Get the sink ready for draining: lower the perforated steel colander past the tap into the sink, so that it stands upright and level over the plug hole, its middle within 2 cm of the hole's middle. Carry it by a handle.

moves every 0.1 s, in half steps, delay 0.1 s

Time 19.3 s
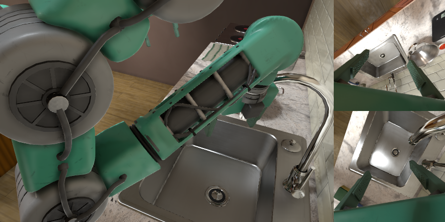C536 R544598366498596529596494528104e470572302 L501583470528595487591478536104e427557410

hold
B500505501
B500516504
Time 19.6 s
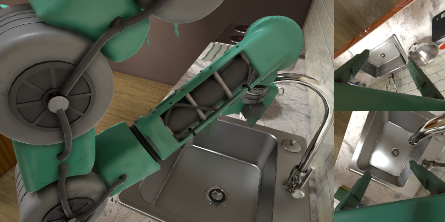C536 R543598366498596529596494528104e469572302 L501583470529595486591478536104e427557410

B500532508
B499546512
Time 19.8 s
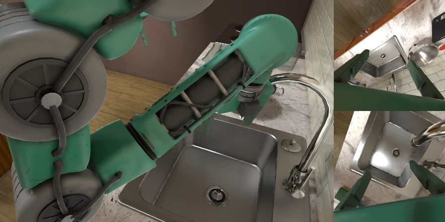C536 R538598369497596529596494529104e465572305 L494583473529595487590478537104e421557412

B499555514
B499558515
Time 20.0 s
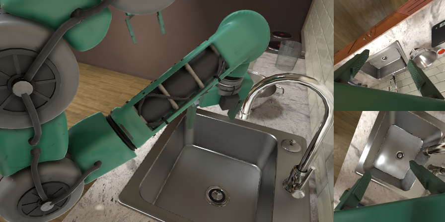C536 R527598375497596529595494531104e455572309 L481583478529595487590478539104e409557416

B499557515
B499550513
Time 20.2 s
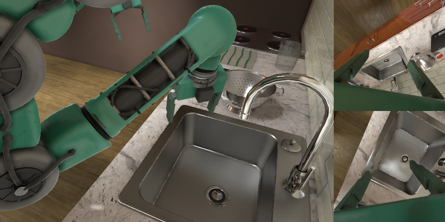C536 R514598382496596529594494533104e444572314 L466583484529595488589478541104e396557420

B499538510
B500523506
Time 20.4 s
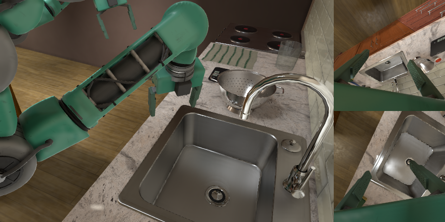C536 R505598386496596529594494534104e437572317 L456583487529595489588478542104e387557422

B500508505
B500500513
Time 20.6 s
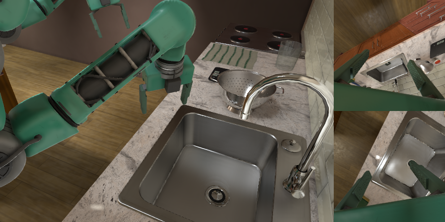C536 R503598388495596529593494535104e434572318 L452583489529595489588478543104e384558423

B500497528
B500499545
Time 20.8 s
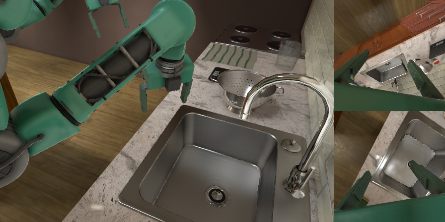C536 R503598391495596529592494538104e436572319 L449583489530595490586478546104e382557422

B500500558
B500501567
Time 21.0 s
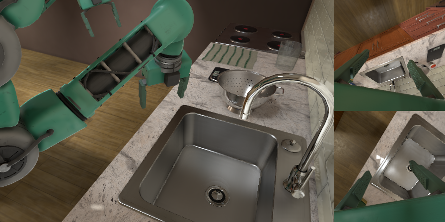C536 R500598398492596528589494546104e440572321 L438583492530595492582478553104e377557420

B500501571
B500500568
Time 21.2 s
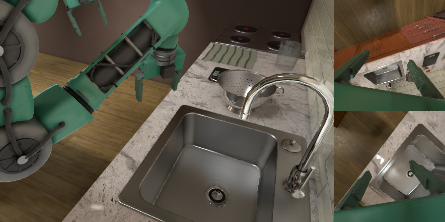C536 R495598407489596527584494554104e443572325 L424583495531595495576478561104e371558416

B500500562
B500500550
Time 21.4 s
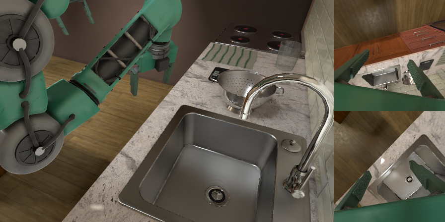C536 R490598415487596526578494562104e446572328 L411583496532595498570478568104e366558412

B500500535
B500500518
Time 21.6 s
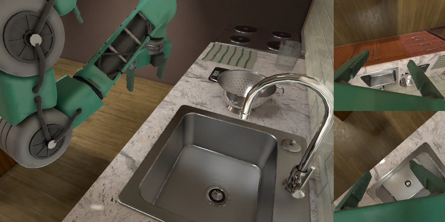C536 R487598420485596525574494567104e448572330 L403583495532595500566478572104e363558410

hold
hold
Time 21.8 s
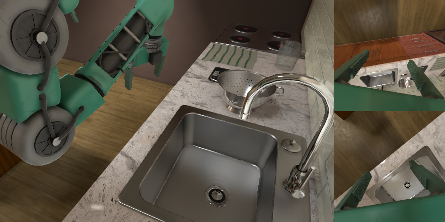C536 R486598421485596525574494567104e448572331 L402583495532595500565478572104e362558409

R508502508500500500460 B500500500
R517504521500502500460
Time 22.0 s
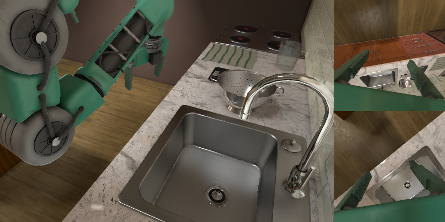C536 R486598421485596525574494567104e448572331 L402583495531595500566478572104e362557409

R534506537499510496460
R547510550501518494500
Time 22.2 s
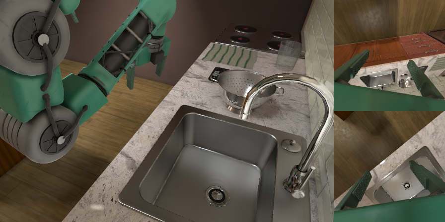C536 R489599424486596525575494566102e451574335 L402583495531595500566478572104e362557409

R558512562500528492460
R566514569500534490460
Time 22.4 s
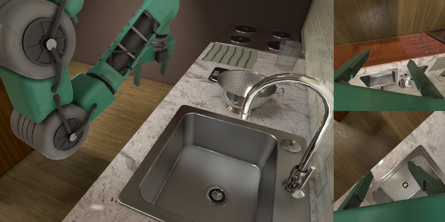C536 R494600430490596526580492559085e454577340 L402583495531595500566478572104e362558409

R571514572499538488460
R571514572499540488460
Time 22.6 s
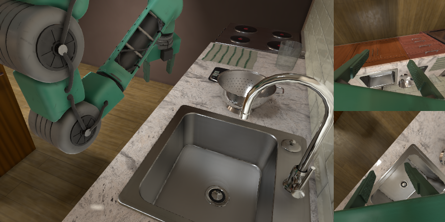C536 R501601437497596526586489549067e458579346 L402583495531595501565478572104e362558409

R570514570501540487460
R568514570501540487461
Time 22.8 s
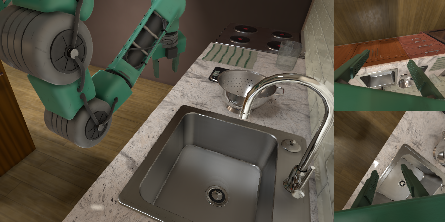C536 R507603443504596526592486537049e462581352 L402583495531595501565478572104e362558409

R568514570501540487500
R570514570499540488500
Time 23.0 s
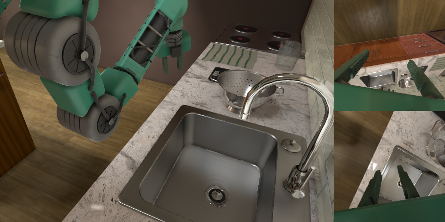C536 R514604450511596525595482525031e466582358 L402583495531595501565478572104e362558409

R570514568499538488500
R569516566499538486500
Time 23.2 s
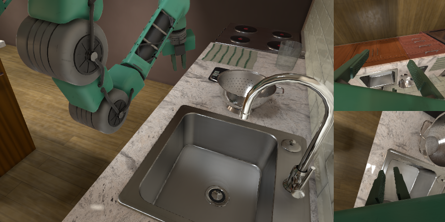C536 R520605457518596523597479513019e469582365 L402583495531595501565478572104e362558409

R569518566501538485500
R569518566501540487500
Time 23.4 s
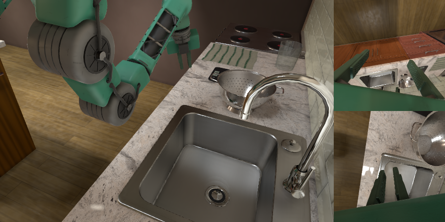C536 R527607463525595520597474501019e473582372 L402583495531595501565478572104e362558409

R569520566499540488500
R569520564499540488500
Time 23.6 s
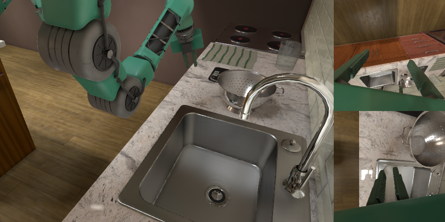C536 R533609470531594516595471488019e476581379 L402583495531595501565478572104e362558409

R569524564499538488500
R568526562501536487500
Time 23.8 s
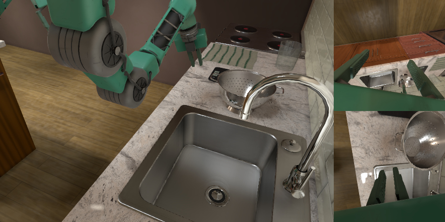C536 R540611476536593511591468476019e479579386 L402583495531595501565478572104e362558409

R565530556502528489500
R557534550501518494500
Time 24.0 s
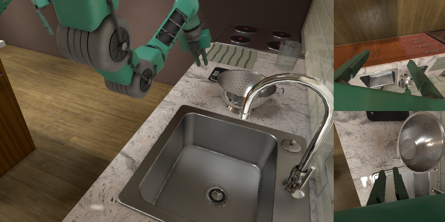C536 R546613482540591507587464466019e482576393 L402583495531595501565478572104e362558409

R543534533
R527526520
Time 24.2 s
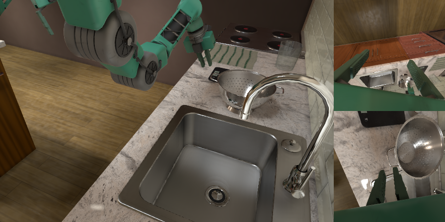C536 R551617486541591506586463463019e485574398 L402583495531595501565478572104e362558409

R514516507
hold
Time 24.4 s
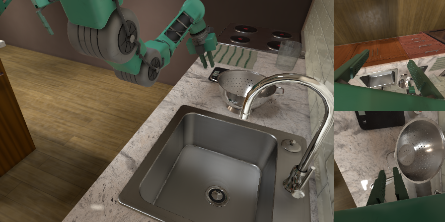C536 R552619487541591506586463463019e486573399 L402583495531595500566478572104e362557409

hold
hold
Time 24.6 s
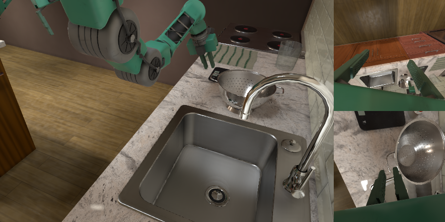C536 R553619487541591506586463463019e486573399 L402583495531595500566478572104e362557409

R498502499
R500506500
R502514501
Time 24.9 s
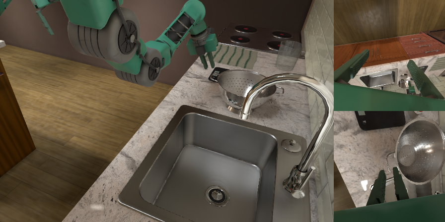C536 R552619487541591506586463463019e485574398 L402583495531595500566478572104e362557409

R509526504
R514540507500502498500
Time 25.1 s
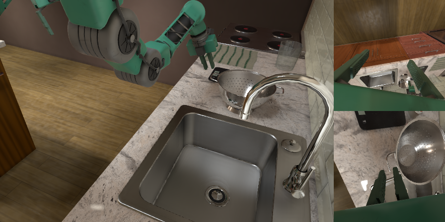C536 R553620487541591506586463463019e486573399 L402583495531595500566478572104e362557409

R518552508
R522556505
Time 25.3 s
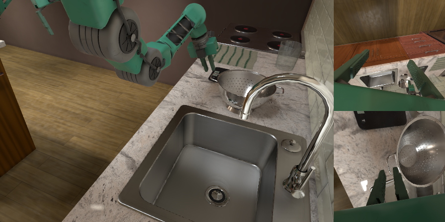C536 R554624487542591505585463463019e486573400 L402583495531595500565478572104e362557409

R523554503
R523550503
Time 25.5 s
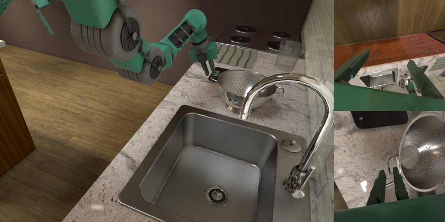C536 R556630488542591505585463463019e488573401 L402583495531595500565478572104e362557409

R523548503
R523548503
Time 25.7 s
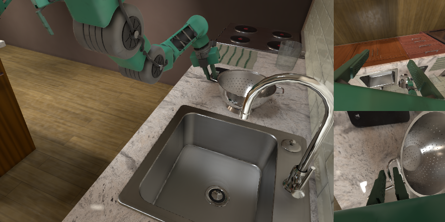C536 R559635488542591505585463463019e489572402 L402583495531595500565478572104e362557409

R519544502502500500481
R513532503
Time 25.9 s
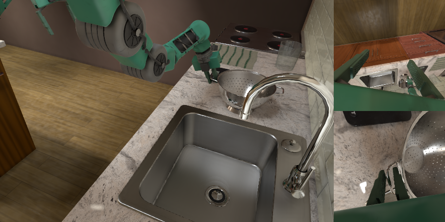C536 R561639489542591505585463463019e490571403 L402583495531595500565478572104e362557409

R511518502
R508508500500500498500
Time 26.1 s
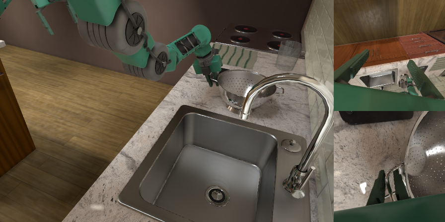C536 R562642489542590506585463462017e491571403 L402583495531595500565478572104e362557409

R507502496497500495500
R505498497496500491500
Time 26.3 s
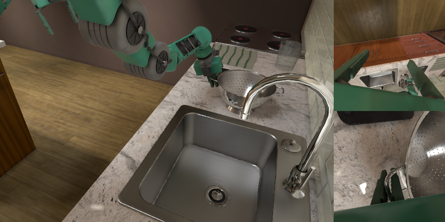C536 R563643489543590505585462463006e491571404 L402583495531595500565478572104e362557409

R505496497495500489500
R507496496495500487500
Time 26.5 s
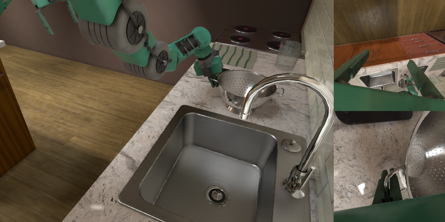C536 R563642488546589504583459463005e490571404 L402583495531595500565478572104e362557409

R508492498495500487500
R510488498495500487500
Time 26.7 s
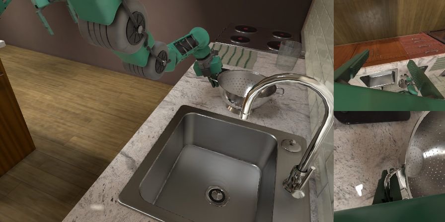C536 R564642488549587503582455464005e490571404 L402583495531595500566478572104e362557409

R509480496495500489500
R507470496496500491500
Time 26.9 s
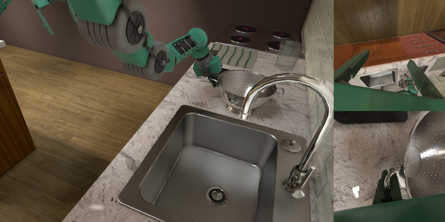C536 R565641488553585501580451465005e489571404 L402583495531595500566478572104e362557409

R503464495
R501464494
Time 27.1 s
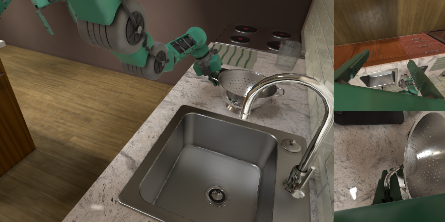C536 R565638487554584500579449465005e489571403 L402583495531595500566478572104e362557409

R501466494
R500472492
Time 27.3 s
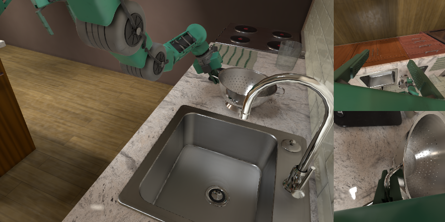C536 R565635487554584501579450465005e488572402 L402583495531595500566478572104e362557409

R498482492
hold
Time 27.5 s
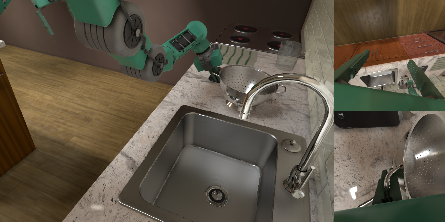C536 R565633486554584501579450465005e488572401 L402583495531595500566478572104e362557409

hold
R502496501497500497500
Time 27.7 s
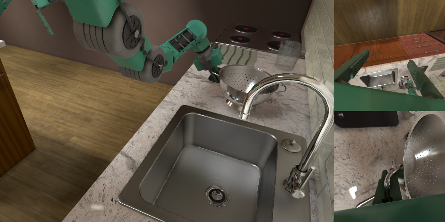C536 R565633485554584501579449465005e488573401 L402583495531595500566478572104e362557409

hold
hold
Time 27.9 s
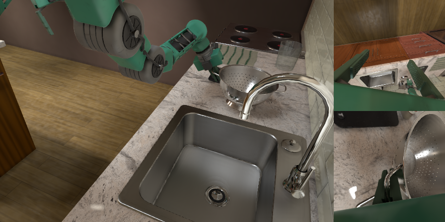C536 R565633485554584500579449465005e488572401 L402583495531595500566478572104e362557409

R496498491499500496500
R491498480499500494500
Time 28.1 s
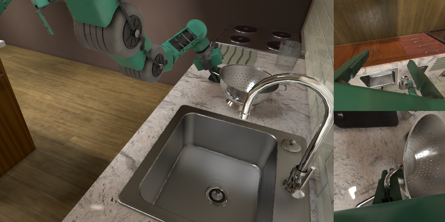C536 R565632486554584500579449466005e488573401 L402583495531595500566478572104e362557409

R479498462499504494500
R465498449497508495500
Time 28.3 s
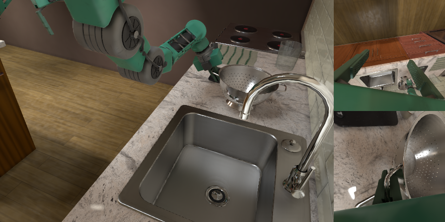C536 R564633483555583500578448465005e486575398 L402583495531595500566478572104e362557409

R446500439496518493500
R431504436496526491500
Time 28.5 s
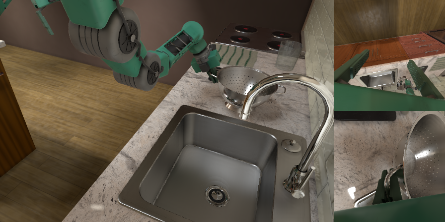C536 R560632478556583498576447463005e483577393 L402583495531595500566478572104e362557409

R430500441496534493500
R437496443497538497500
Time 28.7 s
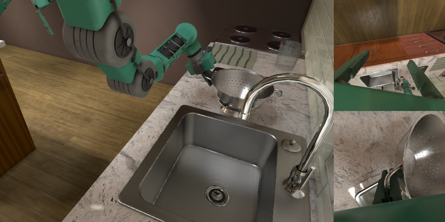C536 R553633472558581491571445456005e479579389 L402583495531595500566478572104e362557409

R450492446498540499500
R461494439498542499500
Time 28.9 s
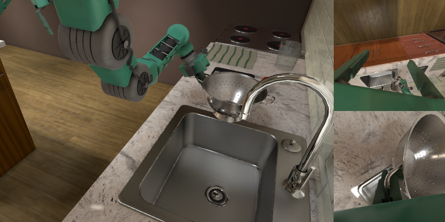C536 R548632466556581484565445447005e478580388 L402583495531595500566478572104e362557409

R475496430497542497500
R492494422499540496500
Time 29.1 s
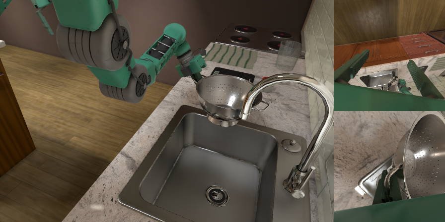C536 R544632460553581476557445439005e477580387 L402583495531595500566478572104e362557409

R510498411498540499500
R524500404498542499500
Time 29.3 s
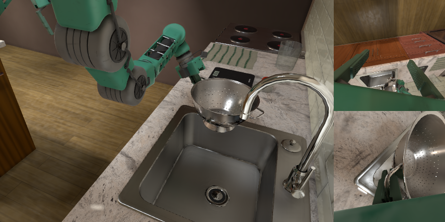C536 R543632453550581470548445432005e477581384 L402583495531595500566478572104e362557409

R537506397498542499500
R544514391498540499500
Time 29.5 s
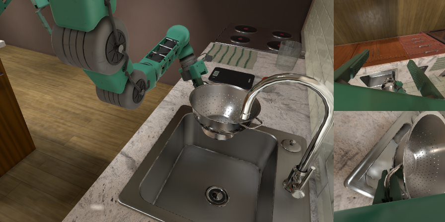C536 R546632444545581463538445426005e477582381 L402583495531595500566478572104e362557409

R543532387496534499500
R536546393496530499500
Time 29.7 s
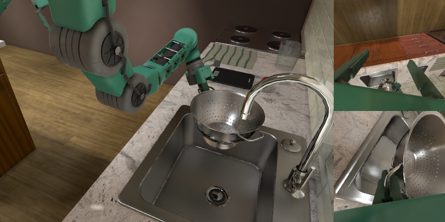C536 R550634433540582458528446421005e478582378 L402583495531595500566478572104e362557409

R518568405496520499500
R506586420496512499500
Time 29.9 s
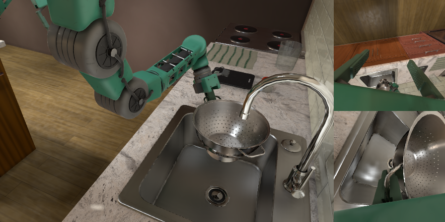C536 R554639423535581454521445419005e477584374 L402583495531595500566478572104e362557409

R495600444
R494606466498502499500
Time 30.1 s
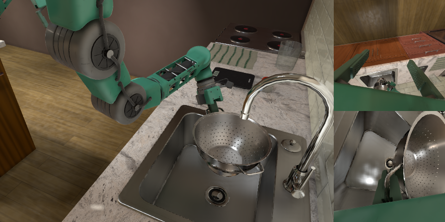C536 R554648416534581453518445418005e475585371 L402583495531595500566478572104e362557409

R496602484
R499596494
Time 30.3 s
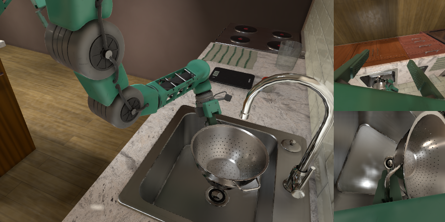C536 R553658413534581453518445418005e475585371 L402583495531595500566478572104e362557409

R500584498
R500572502
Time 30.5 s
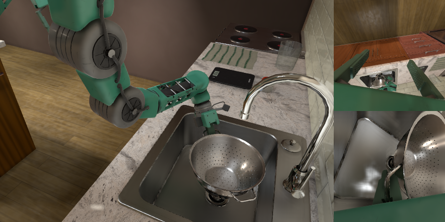C536 R553668413534581453518445418005e477585373 L402583495531595500565478572104e362557409

R502560501
R500546500
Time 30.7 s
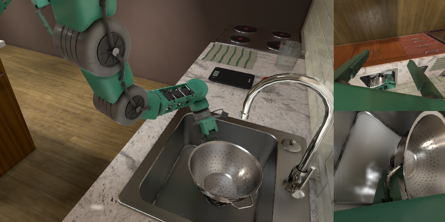C536 R553675413534581453518445418005e479585375 L402583495531595500565478572104e362557409

R500534500
R500526500
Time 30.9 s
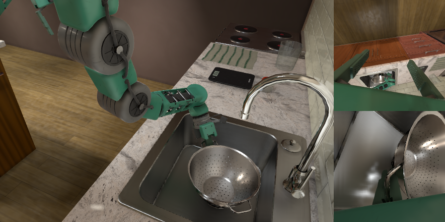C536 R553679413534581453518445418005e480584377 L402583495531595500565478572104e362557409

R502520501
R500514502
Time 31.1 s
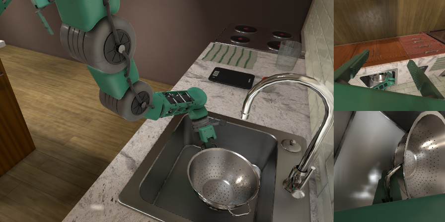C536 R554682413534581453518445418005e481584378 L402583495531595500566478572104e362557409

R498508500
hold
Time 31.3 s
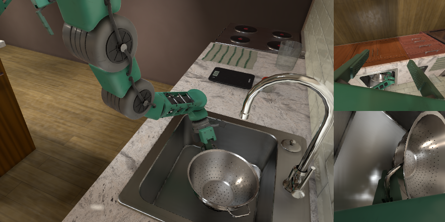C536 R554683413534581453518445418005e482584379 L402583495531595500566478572104e362557409

R500500500498500500500
hold
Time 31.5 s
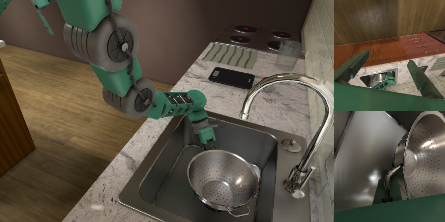C536 R553683413534581452518445419005e482584379 L402583495531595500566478572104e362557409

hold
R499506506514500505513
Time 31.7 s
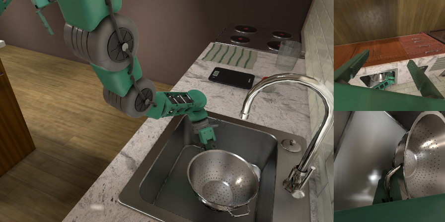C536 R553683413534581452518445419005e482584379 L402583495531595500566478572104e362557409

R497510515527500508500
R494514520537500510500
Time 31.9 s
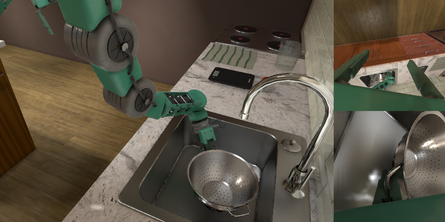C536 R553684414532584457519449416005e480584377 L402583496531595500566478572104e362557409

R493512520535500508500
R496508517530500507500
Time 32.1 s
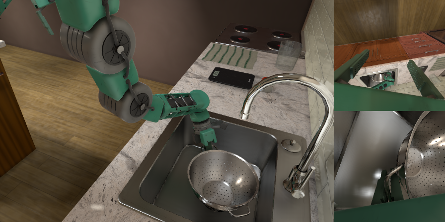C536 R553685416529590467520461410016e478585373 L402583495531595500566478572104e362557409

R497502515521500503500
R498492511511500502500
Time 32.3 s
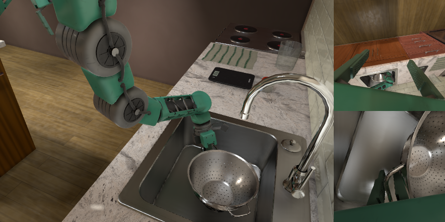C536 R552686418527593476521469407019e476586371 L402583495531595500566478572104e362557409

R494484508
R491472506
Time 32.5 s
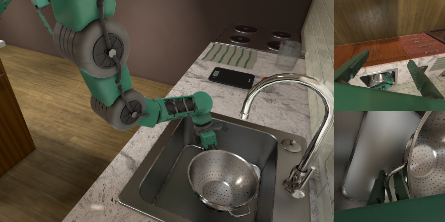C536 R552685419527594478521472406019e476586370 L402583495531595500566478572104e362557409

R487464507
R486452510
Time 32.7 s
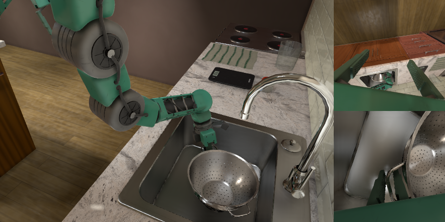C536 R551682419527594478521472406019e474586369 L402583495531595500566478572104e362557409

R485442514500500500540
R481428517500500500540
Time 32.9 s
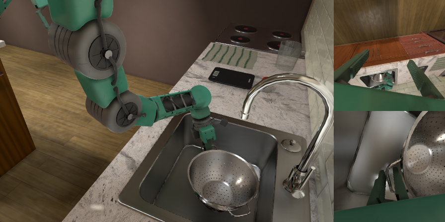C536 R550677420527594478521472406019e473586367 L402583495531595500566478572104e362557409

R480416519500500500540
R482402521500500502540
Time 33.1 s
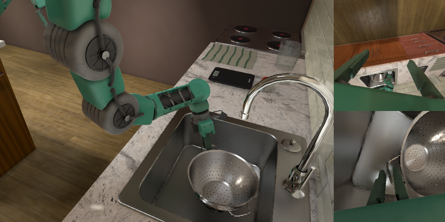C536 R548670422527594479521472406022e471586365 L402583495531595500566478572104e362557409

R487392522500500502540
R493388520498500500540
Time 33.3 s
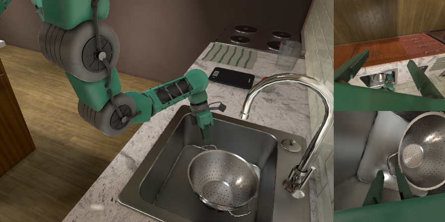C536 R546661424527594479522473406038e470586364 L402583495531595500566478572104e362557409

R494390518498500500540
R495402515498500500540
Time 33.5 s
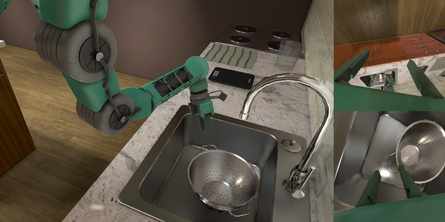C536 R545650426527594479522472406056e470585365 L402583495531595500566478572104e362557409

R497418513500502500540
R498442509500502500535
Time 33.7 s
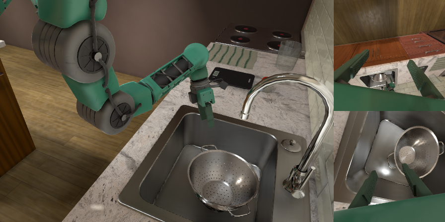C536 R545641427527594479522472406074e471584365 L402583495531595500566478572104e362557409

R499460506
R500480502
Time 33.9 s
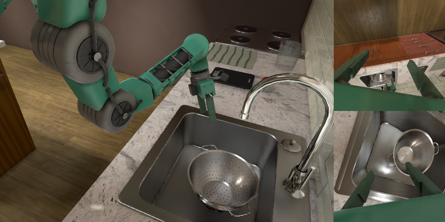C536 R545635428527594479521473406092e471584366 L402583495531595500566478572104e362557409

hold
hold
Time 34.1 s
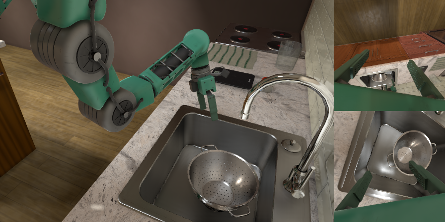C536 R545634428527594479521473406104e471584366 L402583495531595500566478572104e362557409

hold
hold
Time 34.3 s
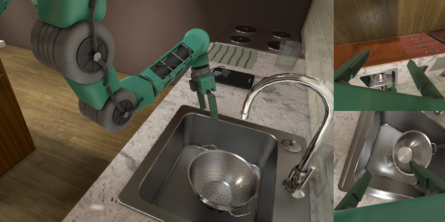C536 R545634428527594479521473406104e471584366 L402583495531595500566478572104e362557409

hold
hold
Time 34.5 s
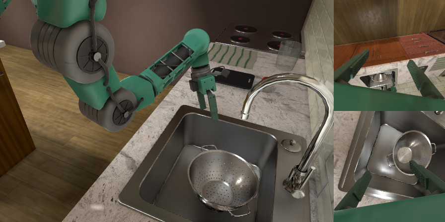C536 R545634428527594479521473406104e471584366 L402583495531595500566478572104e362557409

hold
hold
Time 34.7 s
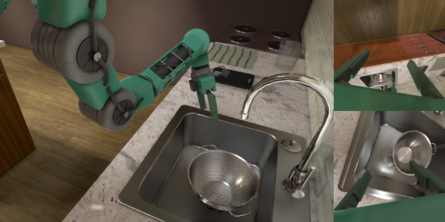C536 R545634428527594479521473406104e471584366 L402583495531595500566478572104e362557409

hold
hold
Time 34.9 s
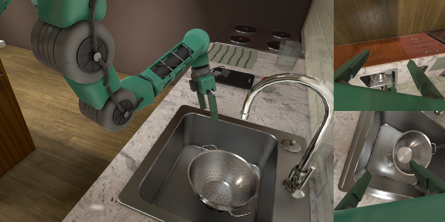C536 R545634428527594479521473406104e471584366 L402583495531595500566478572104e362557409

done
